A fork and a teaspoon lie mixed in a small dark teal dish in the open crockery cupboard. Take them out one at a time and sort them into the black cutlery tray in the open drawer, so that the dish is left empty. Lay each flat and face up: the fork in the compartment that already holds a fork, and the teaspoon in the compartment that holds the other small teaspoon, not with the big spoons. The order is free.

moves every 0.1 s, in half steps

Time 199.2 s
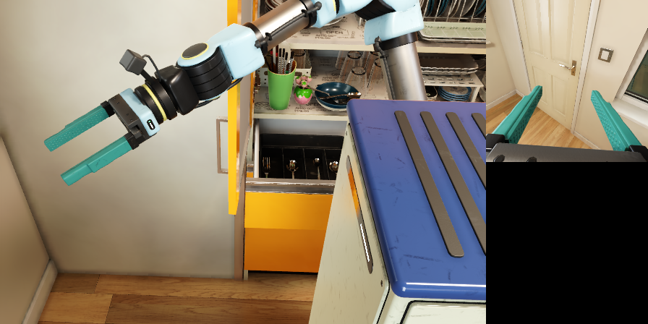C540 R436608376419529449447502585080e563572454

R502498500
R502504502504498499500
R505514503508496501500
R509526507516494502500
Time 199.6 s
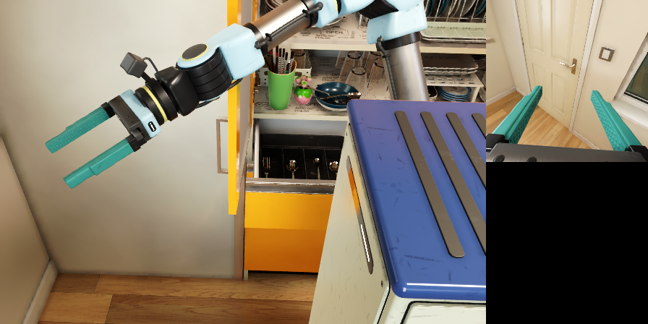C540 R436610377420531449446498584080e564570452

R514540510525490502500
R516548512531488504500
R516554514533486503500
R520556515535484501500
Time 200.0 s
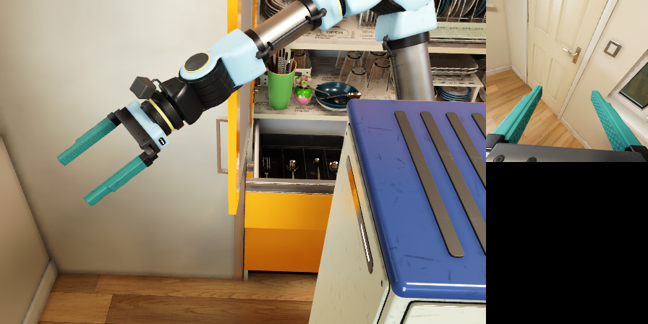C540 R440621380424541450438479576080e566567446

R525556517536484499500
R525554519536484499500
R525554521536484499500
R527552522534482497500
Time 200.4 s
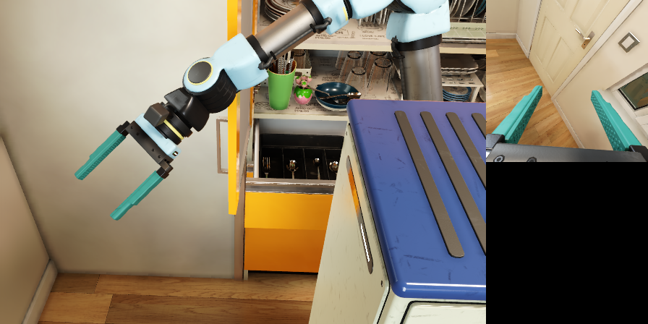C540 R445633384430554454430461560080e568562436

R532548524534482497500
R534546525536482497500
R534546525536482495500
R536544527534482495500
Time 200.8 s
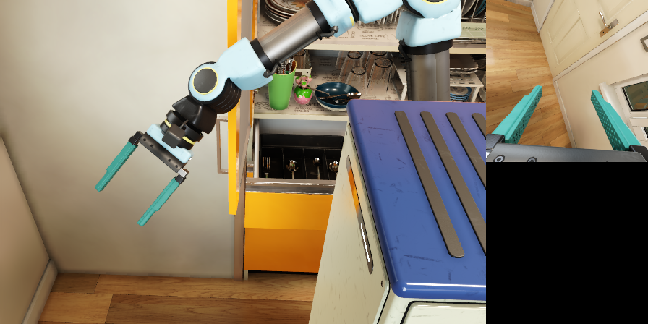C540 R451642389437566459423451540080e570559427

R539540529534482495500
R541538532535482493500
R543534530533482493500
R543532534533480493500
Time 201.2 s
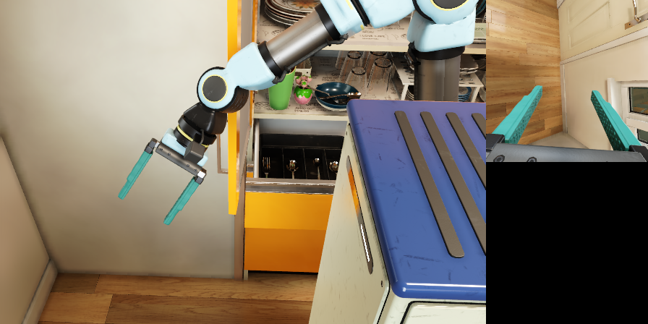C540 R460651396446579470416447514080e572557419

R546532536533480491500
R548528538533480491500
R550526539533480491500
R552524541533480489500
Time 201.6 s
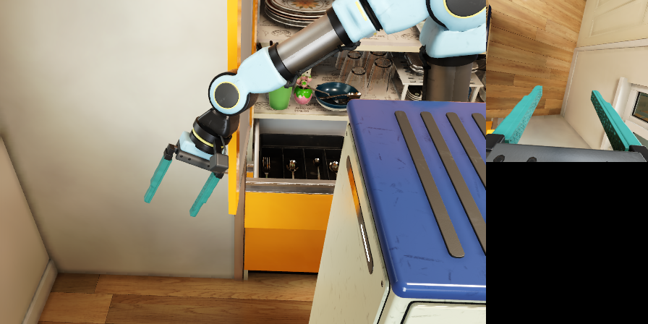C540 R471658404455588483413453488080e576556411

R552522541531480489500
R555520545531480487500
R555518547531480487500
R556516549530478486500
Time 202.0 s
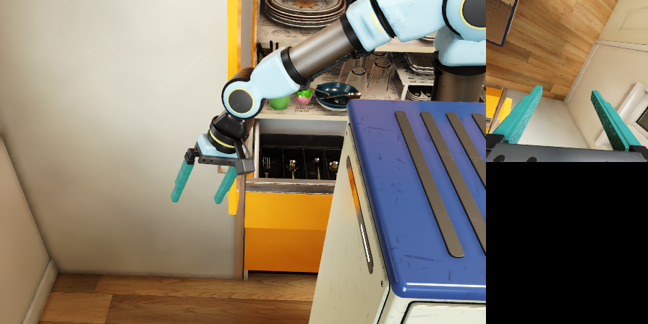C540 R482662414464593498413466465080e579555403

R558514550528478486500
R560514554528478484500
R563512556528476484500
R563508558526476482500
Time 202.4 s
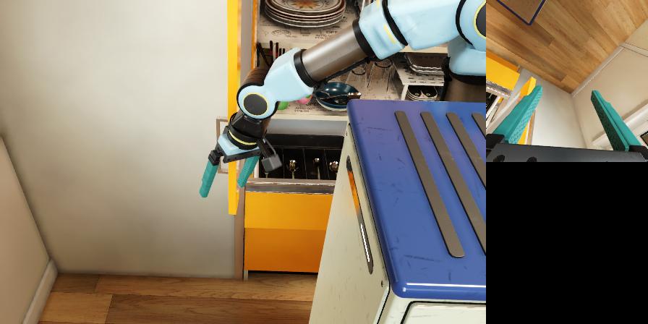C540 R495665426474596512418484445080e582555396

R565506561523476480500
R568506567521474479500e504502475
R571504569521474477500
R573502574519476475500
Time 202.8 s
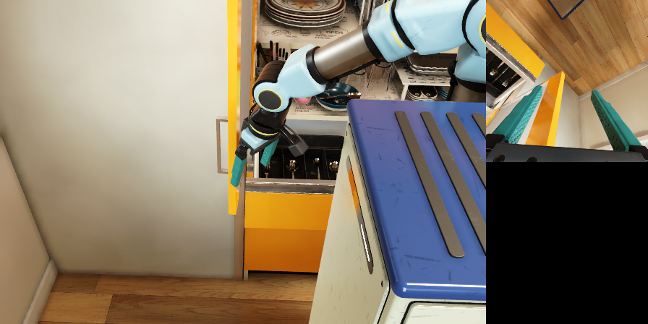C540 R509666440486596523430507429080e584555390

R575500582517476475500
R575500588515476476500
R574498592515478476496
R570500595513482478500
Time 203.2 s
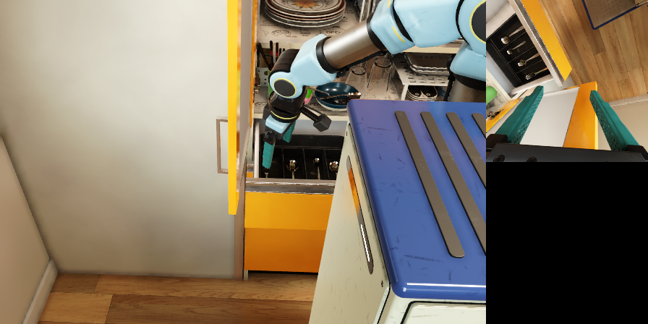C540 R525666459499595531446526420076e584555392

R565502600509484480495
R561504600508486485500
R559506601506486485494
R559508599504488485500
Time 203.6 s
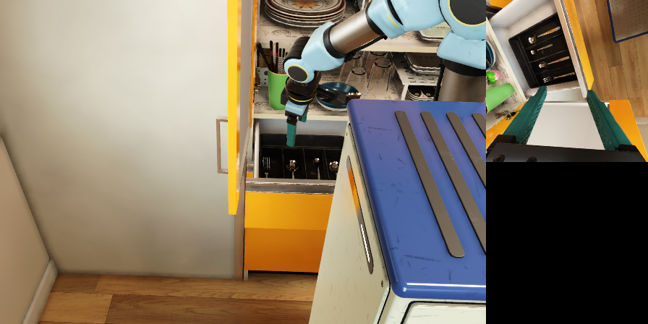C540 R537667477505593535457534416065e582555402

R557512601504488487494
R553516601503490490500
R553518601500490488494
R553520599500492488500
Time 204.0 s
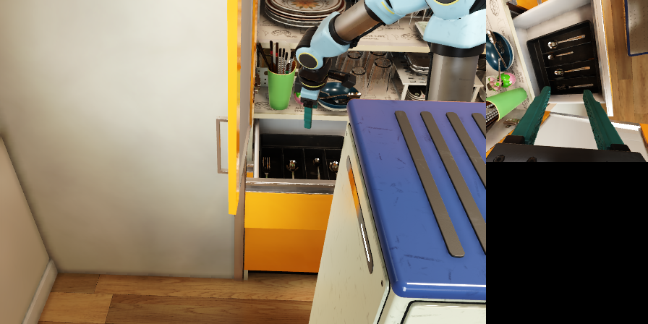C540 R550671502512592536469538413053e582556419

R553522599498492488494
R551526598498492488500e514524593
R551528598498494488495e517530592
R548530596498494488500
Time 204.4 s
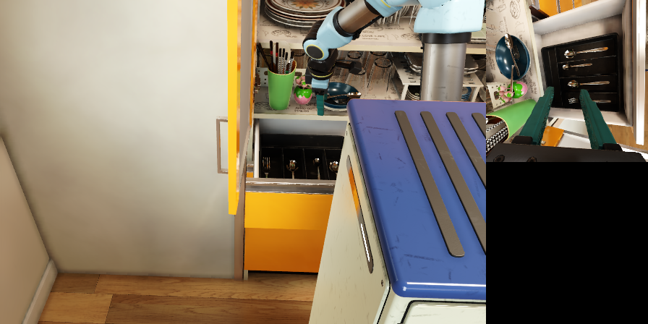C540 R559676520517592535476539411042e585561439

R551532598496494486494
R550532594496496486500
R550534594496498486494
R548536594496496486500
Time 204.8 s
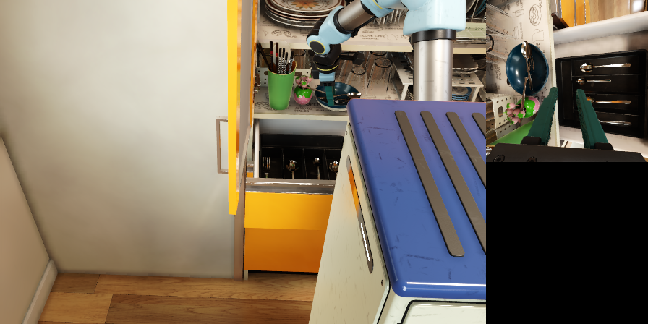C540 R571685544526591532483537409030e587570458

R548538594496496484496
R547536586498498484500e505560576
R539532577498498486500
R533526562499500490500
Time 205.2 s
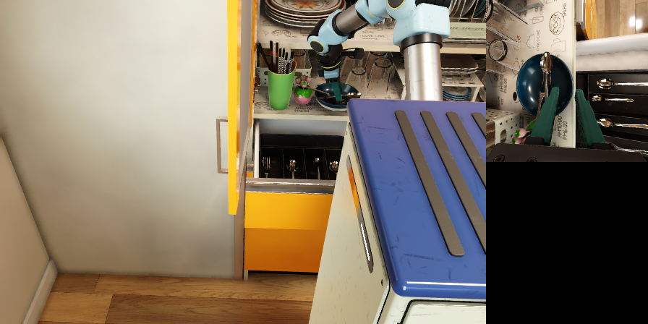C540 R581692562535589529489535407026e588583474

R520518542499500494500
R513508522499500496500
R505500507500498498497
R500498500502498500497
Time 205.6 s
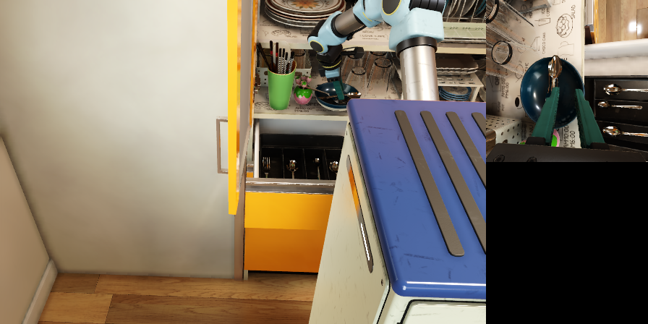C540 R583694566537588529490535407025e588588479

R500498498502500500500
hold
R500498500
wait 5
R502496498
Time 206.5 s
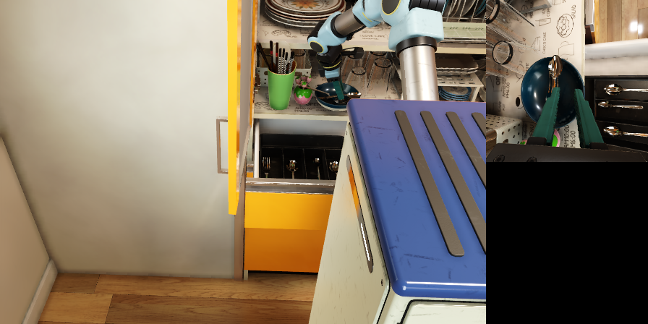C540 R583694566537588529490535407023e587588479

hold
hold
hold
R500508512498500500500
R499516524496500501495
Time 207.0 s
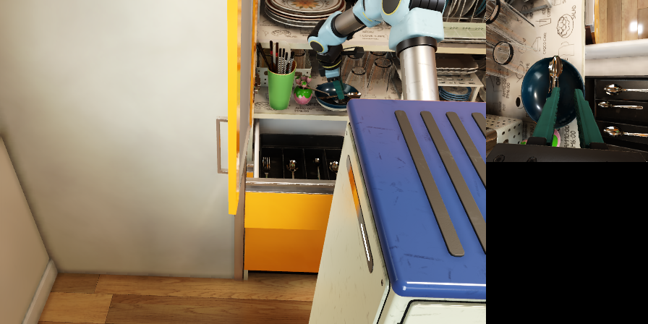C540 R583695567537588529490535407023e588589480

R499524535496500501500
R501526536496500501500
R502526528494500501500
R507522519492500501500
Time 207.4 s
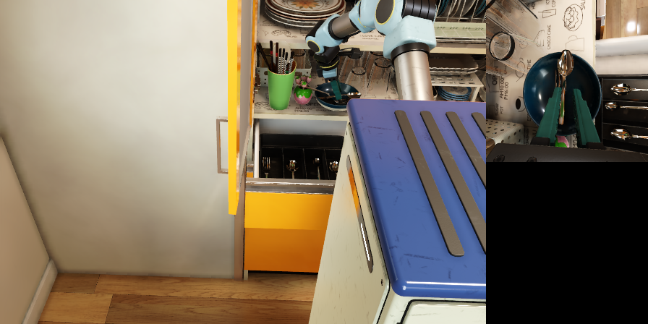C540 R583700574537589526489532406018e588598486

R508520511490500501500
R509518507492500501500
R505510503
R502502500498500500500
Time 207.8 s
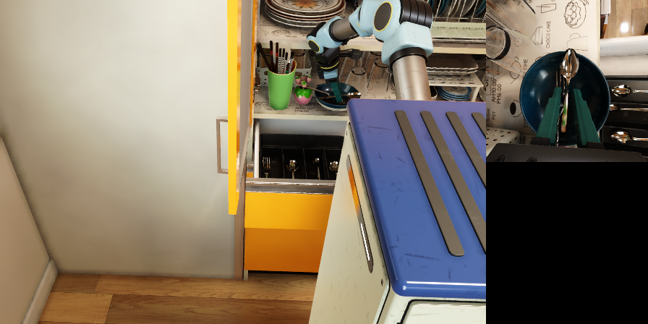C540 R585704576536591520489526404018e589603490

hold
R500498498500500500482
hold
R500496500
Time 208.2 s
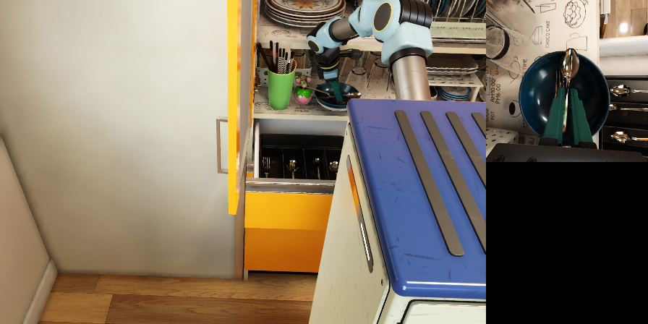C540 R584704576536591520489525404008e589603490

hold
hold
hold
R501484490502500498500
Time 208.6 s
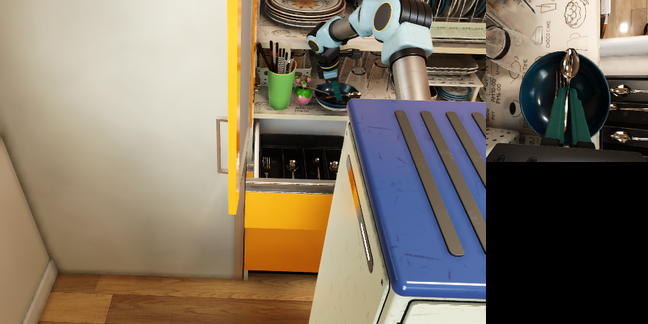C540 R584704576536591520489525404005e589603490

R501468480
R499458468
R500456460500498500500
R498462456498488500500e515454463
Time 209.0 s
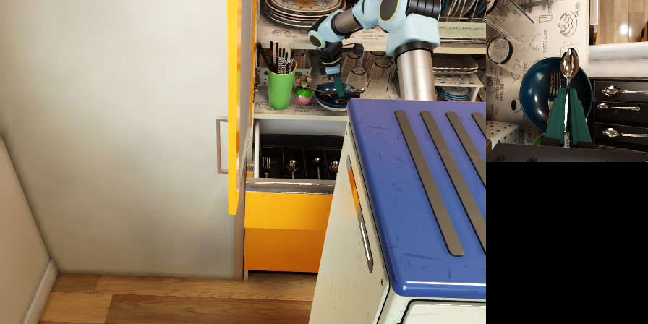C540 R584697570537590521490526404005e589595484

R498472456496478499500e521458465
R497482452494470499500
R495484448494464499500
R490486445492462499500
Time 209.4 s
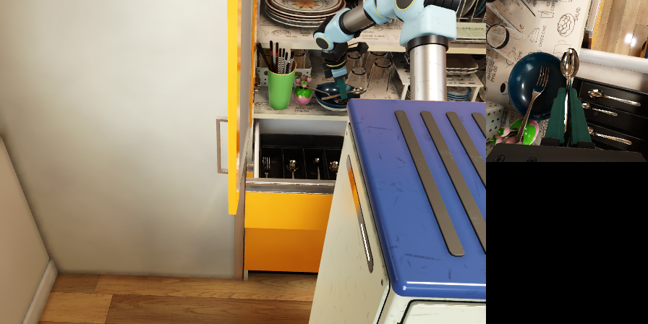C540 R583692559532591526514522404005e593585476

R484488446492462499500
R476494449494462499500
R471500452494462499500
R463506455492464499500
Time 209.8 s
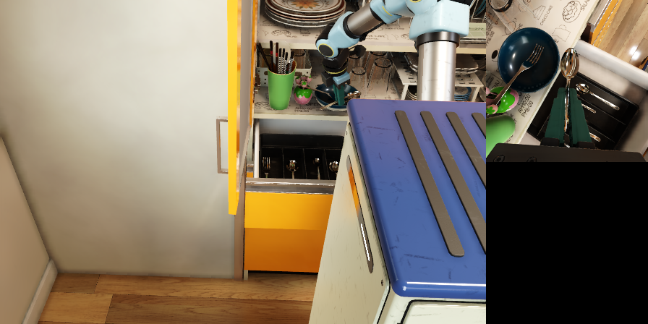C540 R578692548526592529541517411005e595578468

R459510457492464499500
R458512460494462501500
R460516461494462501500
R464524461494462499500e508500499
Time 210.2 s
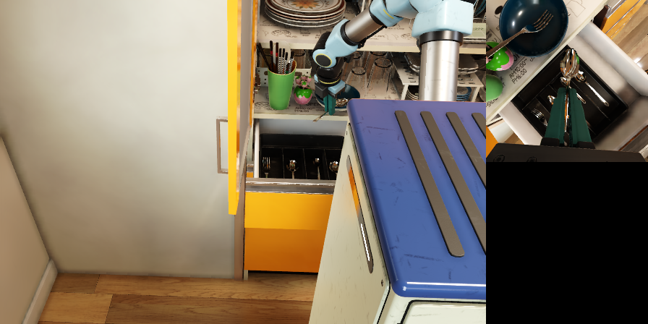C540 R570694541519593531562513423005e595575465

R468530462494462499500
R474538463492462499500
R481542466492464499500
R487548469494464501500
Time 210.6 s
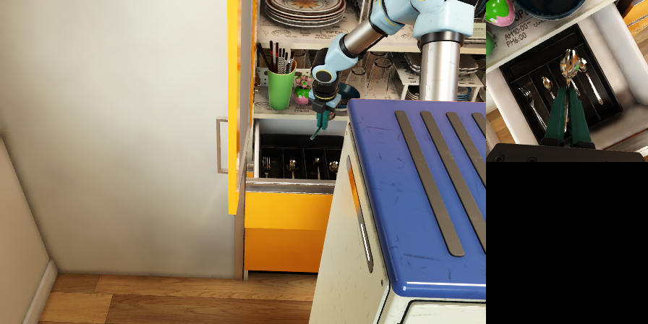C540 R564704532510595530583508445005e596577467

R494548473494462501500
R496550472494462499500
R496550474494464499500
R496552472494462499500
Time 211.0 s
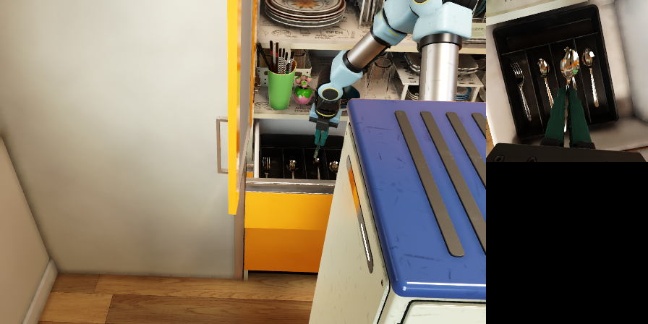C540 R563715527503596527595506470005e598581471

R498552474494462499500e518528528
R498552472494462499500
R498550474494464499500
R499554478496472501500
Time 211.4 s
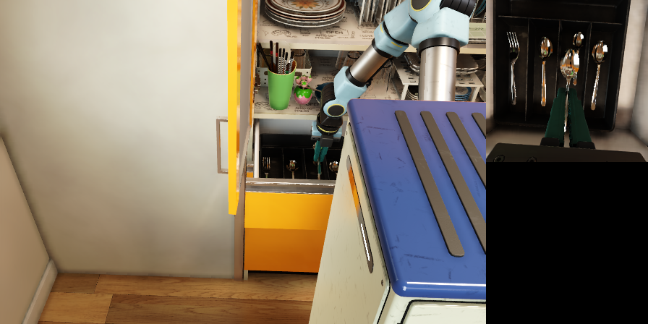C540 R562727521497597522600504497005e601587477

R499558480496482501500
R500550486498490500500e496536529
R501538494
R502520498
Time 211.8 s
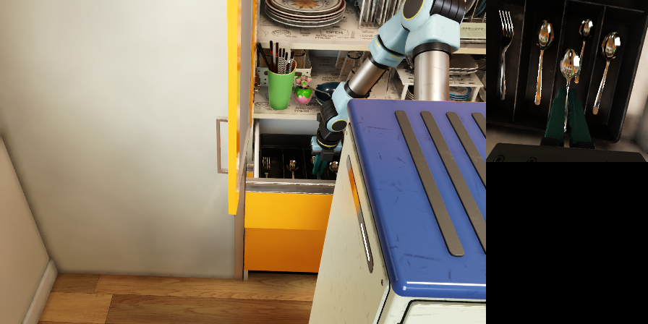C540 R562737519495598521600504503005e600594483

hold
R500498500
hold
R500502500
R500518500502500500500
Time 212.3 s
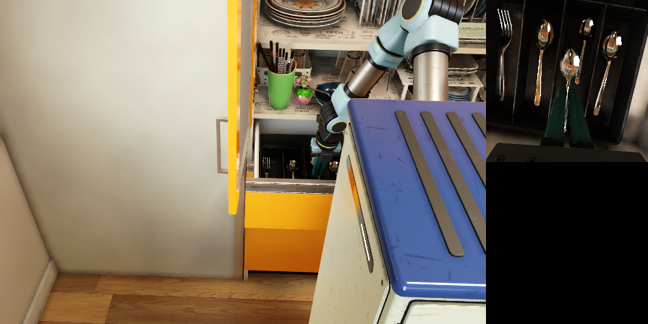C540 R562737519495598521600504503005e600595484

R500536500504500499500
R500548500
R500552500
R500542500502500500500
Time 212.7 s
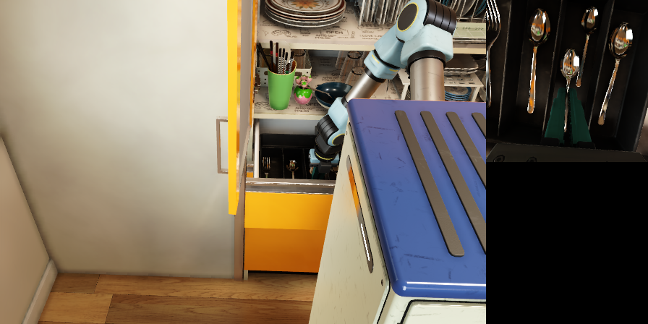C540 R562748519495597523600504503005e602605490

R500530500
R502520500
R502518498500500500510
R500510498500500500508
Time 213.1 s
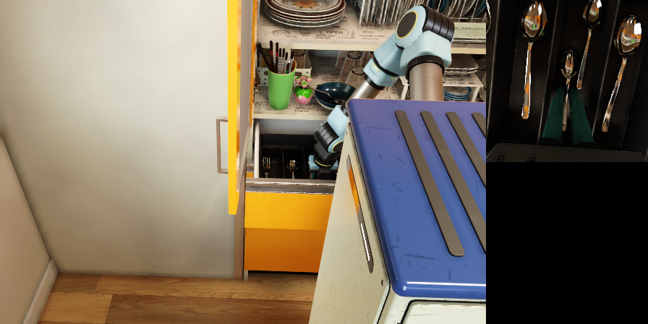C540 R562753519496597523600504503009e604611493

hold
R500498500
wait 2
R502482498500500502500
R501460494e505466481
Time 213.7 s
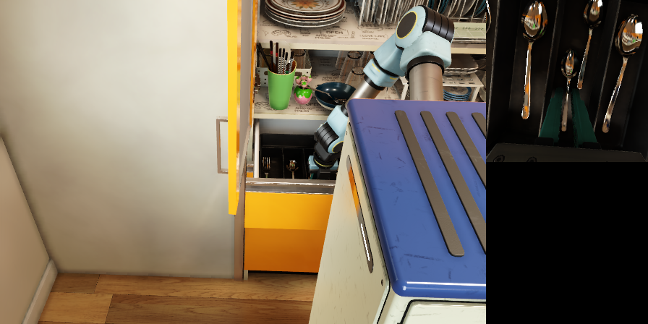C540 R562753519495597523600504503013e604610492

R503436493
R503422495500502500500
R506416499501508504500
R508418503501516506500
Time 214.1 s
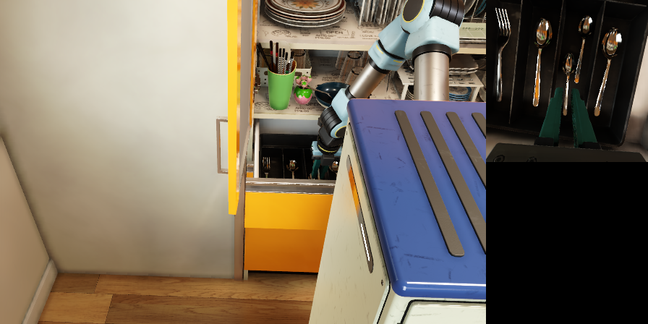C540 R563737518494597524600506501013e601595483

R511424508499526510500e502438447
R508432513500534512500e513452454
R510434515500536512500e522460454
R510436515500536512500e526464456
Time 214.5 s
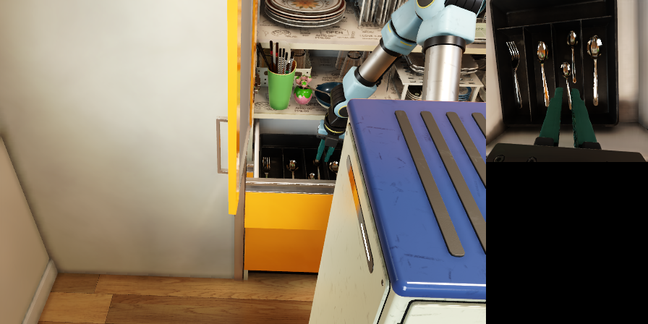C540 R565721521492596525597514478013e603583472

R512436516502536514500e528468458
R512436516502536514500
R511438521500536512500
R510438527500536512500e509474462
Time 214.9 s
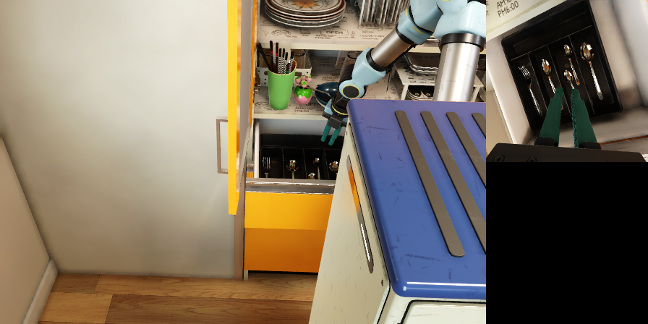C540 R568708525490595529586523454013e609577463

R511444533500536514500e493476469
R510448543502536514500e495484479
R509458551500536514500
R508468555500536512503
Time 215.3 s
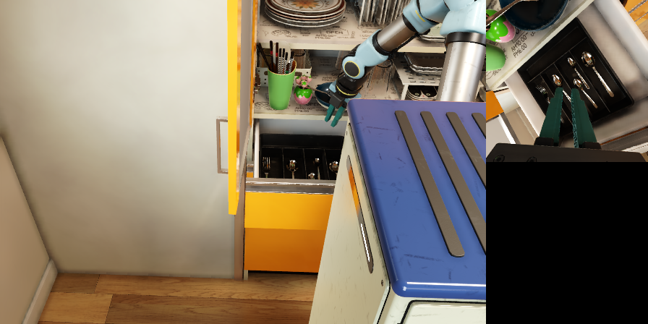C540 R570697533489594532568531433013e609574459

R507478562502536512500
R503486564502536512500
R504492568500538514500
R504498568500538514500
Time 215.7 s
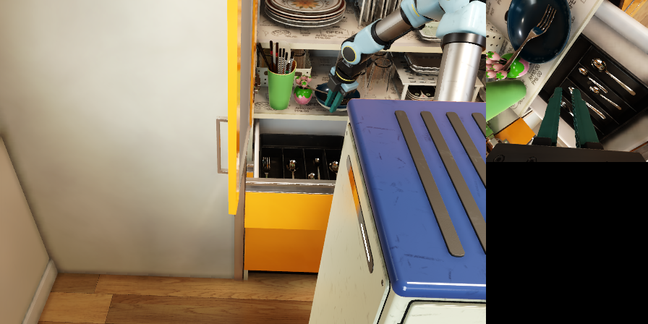C540 R571694547489593535544536418016e609577464

R504500566502536512500
R504500566502536512504
R504500566502536512500
R506504566502536512500
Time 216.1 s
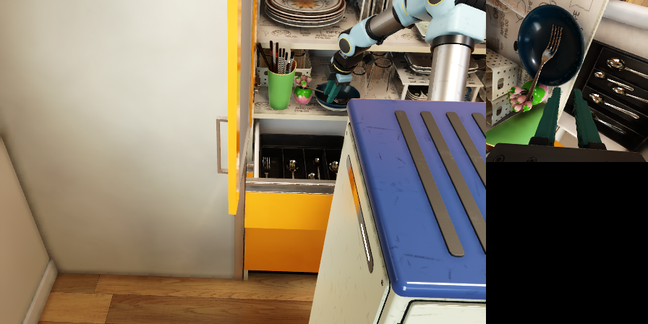C540 R571694560490592538520539410020e606582471

R503504560502532512500
R504504554501530510500
R502502542501524508500
R500502528503516506500
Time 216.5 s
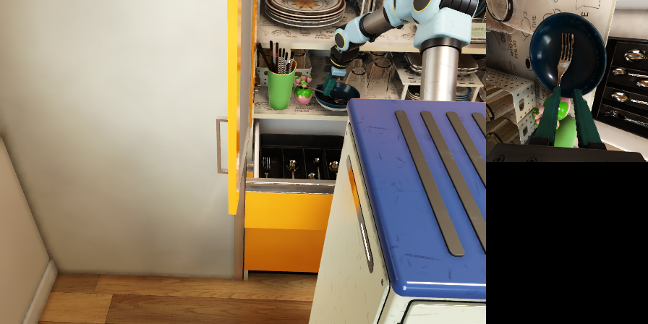C540 R572695574492591540493540409020e602588477

R502500514502508502500
hold
R502498500500500500500
hold
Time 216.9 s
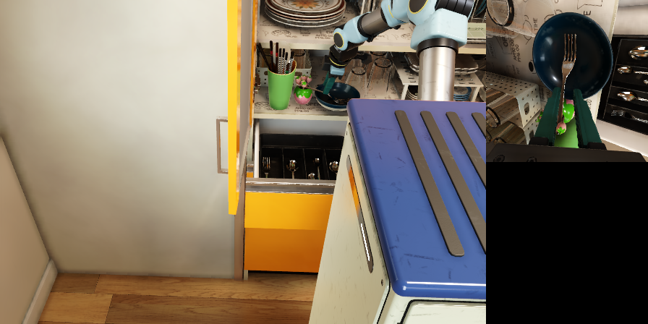C540 R572696575492591541489541409020e601589478

R500500500
R499510508495502497500
R500520516491502495497
R498526516489502495500
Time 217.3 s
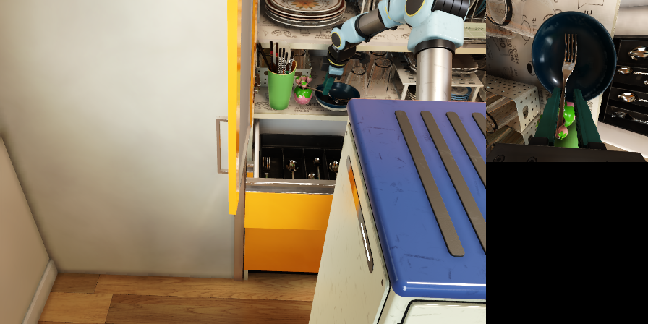C540 R572698577494592538489538408019e600592481

R498524514488502498500
R498520512490500499500
R499516508492500501500
R501510504494500501500
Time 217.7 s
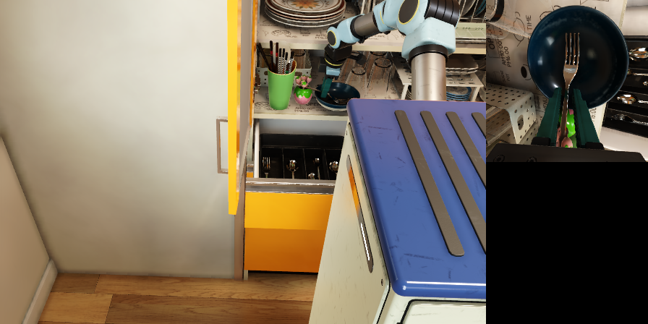C540 R572703580495595531489530405017e600599486

R500502500
hold
R500498498502500500483
hold
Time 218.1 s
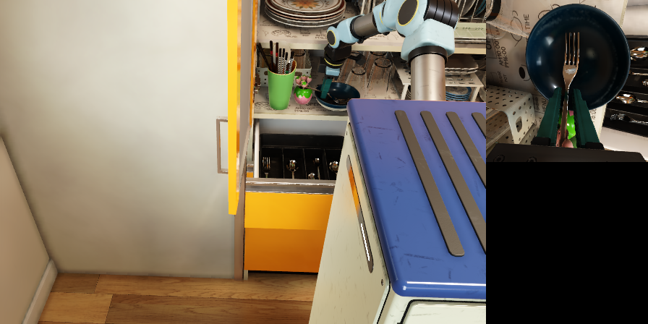C540 R572703580495595530489529405017e600599487

R500498498500500500500
hold
hold
hold
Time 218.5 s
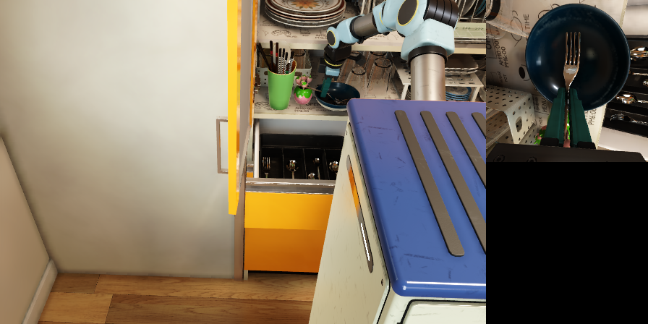C540 R571703580495595530489530405006e600599487

R508492501505500489500
R517484504511502476500
R523478503516504469500
R528476500517504465500
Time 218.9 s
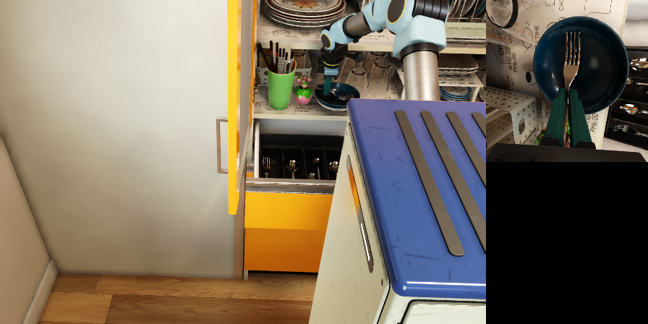C540 R574702581506594535492535407006e592595485

R536476499517502463500e433476481
R542476498515500463500e439480481
R538480484510496472500
R523482464507488479500
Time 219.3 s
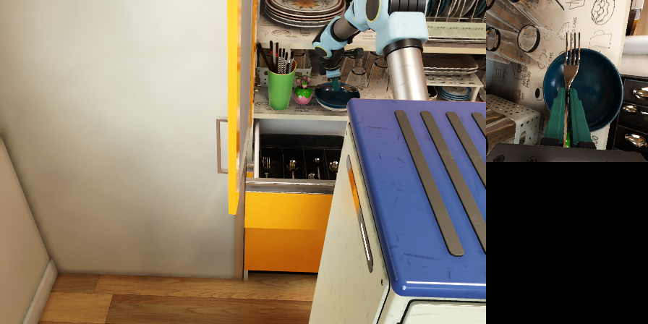C540 R582697580529584546503547412006e579590480

R516484441500478484500
R507486424494470489500
R500488417491466491500
R488490415491464491500
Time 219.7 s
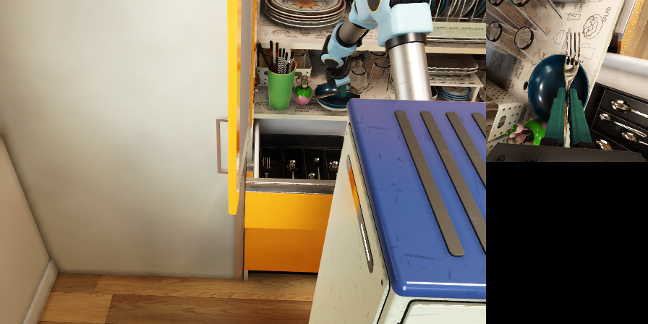C540 R584694568529582550522545414006e577580470

R466494422491462491500
R446498433491464491500
R428502450490464489500
R418506463491464491500
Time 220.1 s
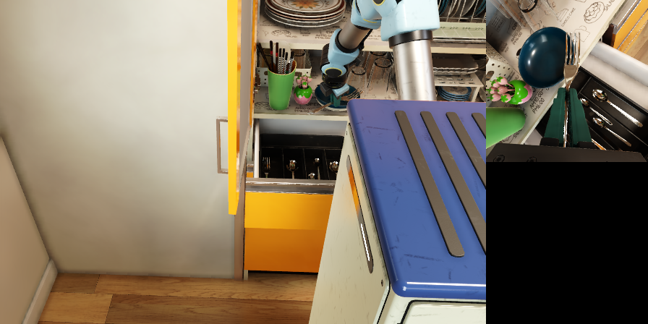C540 R576694552520583551548537420006e575573461

R413508472491464491500e497500496
R411508474491464491500e498502502
R413508474491462491500e492504503
R413508472491462491500
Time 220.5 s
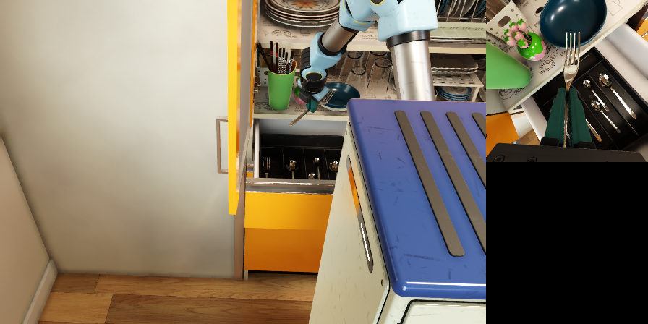C540 R555696545512586550573527437006e573574461

R415512472491464491500
R415520472491464491500
R427536472491464491500
R441554470491462491500
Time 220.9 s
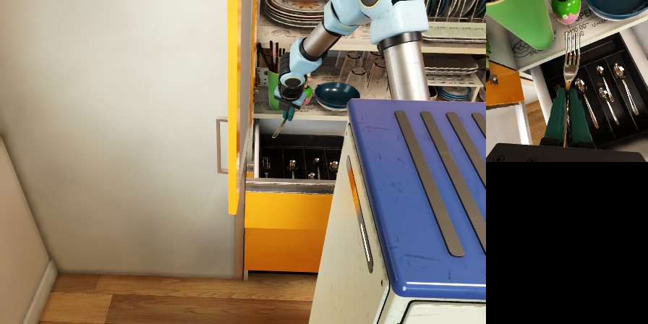C540 R537701539505589546589517457006e569577463

R459570472491462493500
R476580473491464493500
R488584475491464491500
R495584479493464491500e479544539
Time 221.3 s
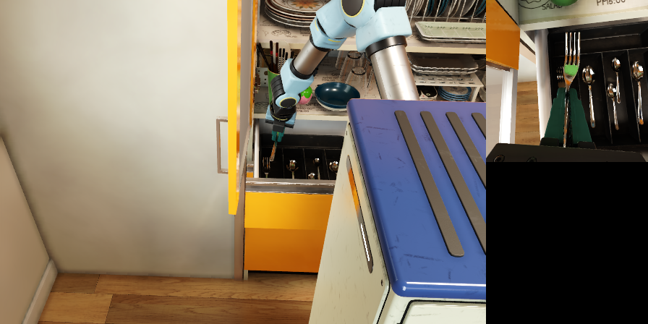C540 R531718534499592540598509483006e564584471

R499580482493472493500
R502574484495480495500
R501558490
R499542496500496500500
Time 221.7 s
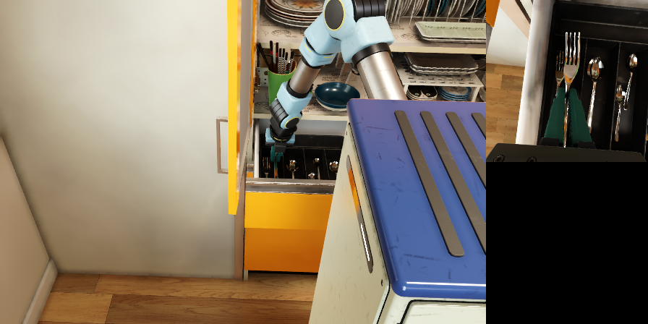C540 R530734531497593536600504498006e558594478

R500522500
hold
hold
hold
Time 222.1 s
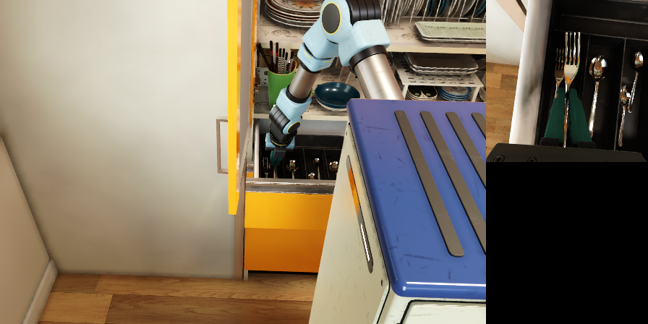C540 R530737531496593536600504499006e558596480

R502516502499508504500
R501536506495514509500
R501550506497512507500
R500552502
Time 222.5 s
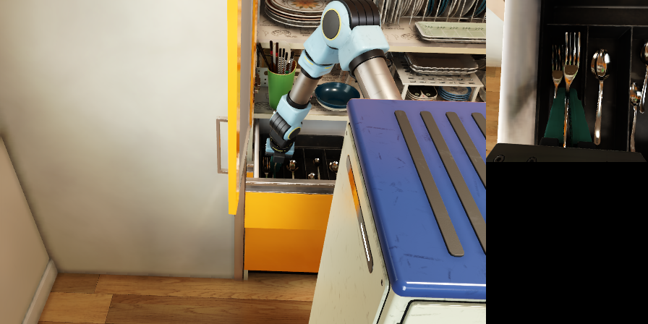C540 R531745532495594535599508491006e559602484

R500542500500502502500
R500530500
R500522500
R500518500500500500510
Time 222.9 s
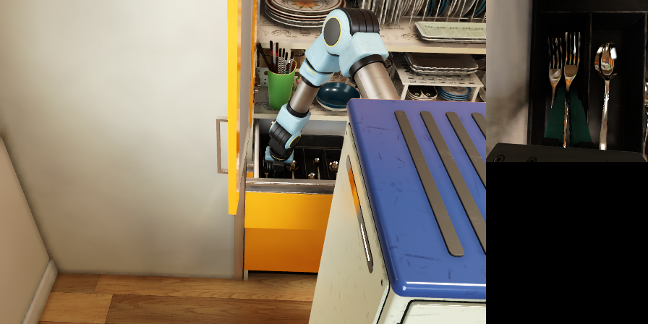C540 R530751532495594534599509491006e562609489

R502510500500500500508
hold
hold
hold
R500498498
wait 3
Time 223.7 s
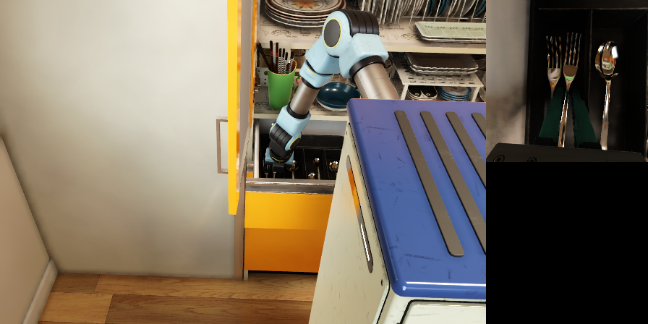C540 R531753532495594534599509491014e562610490

R499484496500498498500
R499466494
R501442490
R504426487e491434455
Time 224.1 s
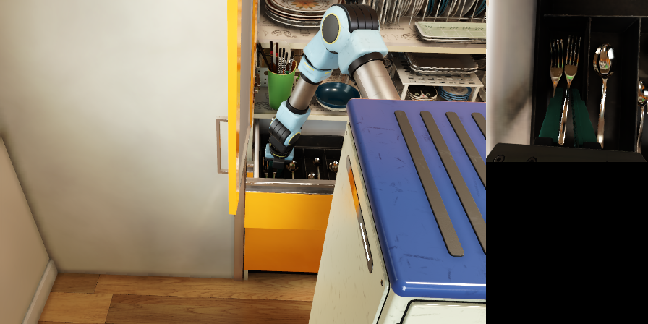C540 R530748531495594534599508492014e560604486

R504410483e489422439
R501402482498500500515e503420437
R499396480e532422443
R501398480500500500527e556432453
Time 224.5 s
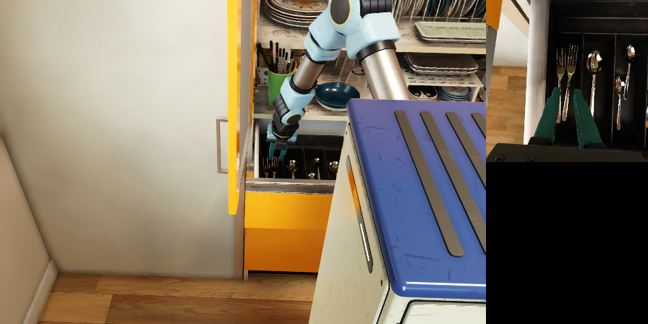C540 R531726527495594534599508492025e562587473

R499408480
R497422482500500500516
R498444486
R499462490
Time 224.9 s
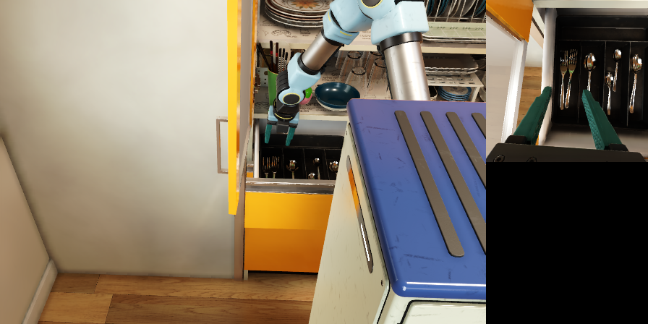C540 R530709523495594534599508492050e572577465

R499480496
hold
hold
hold
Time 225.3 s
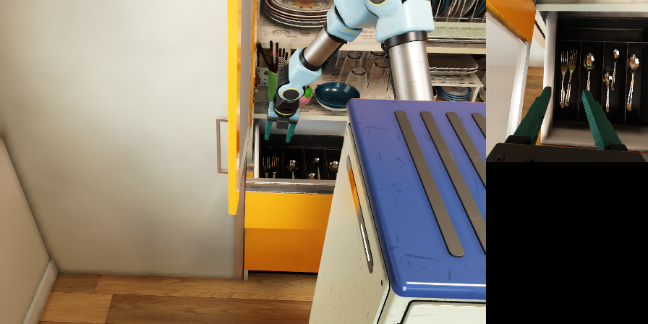C540 R530707523495594534599508492050e573576464

hold
hold
hold
hold
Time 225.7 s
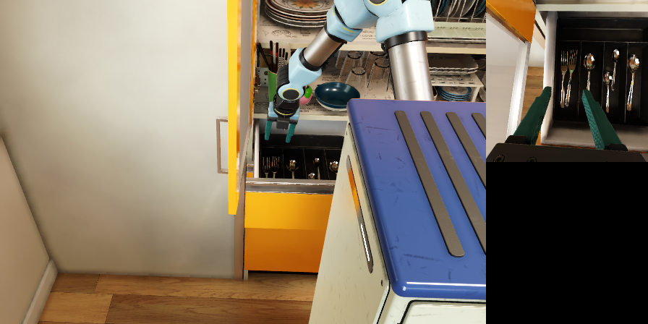C540 R530707523495594534599508492050e573576464

hold
hold
hold
hold
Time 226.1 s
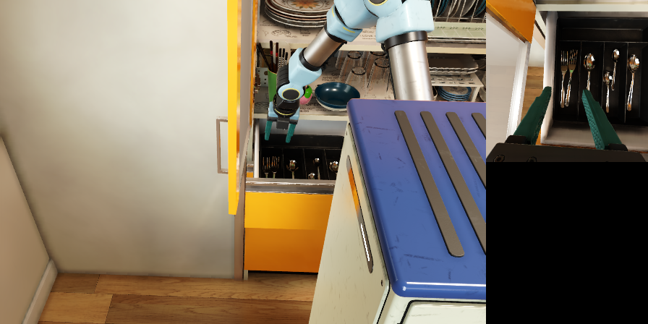C540 R530707523495594534599508492050e573576464

done
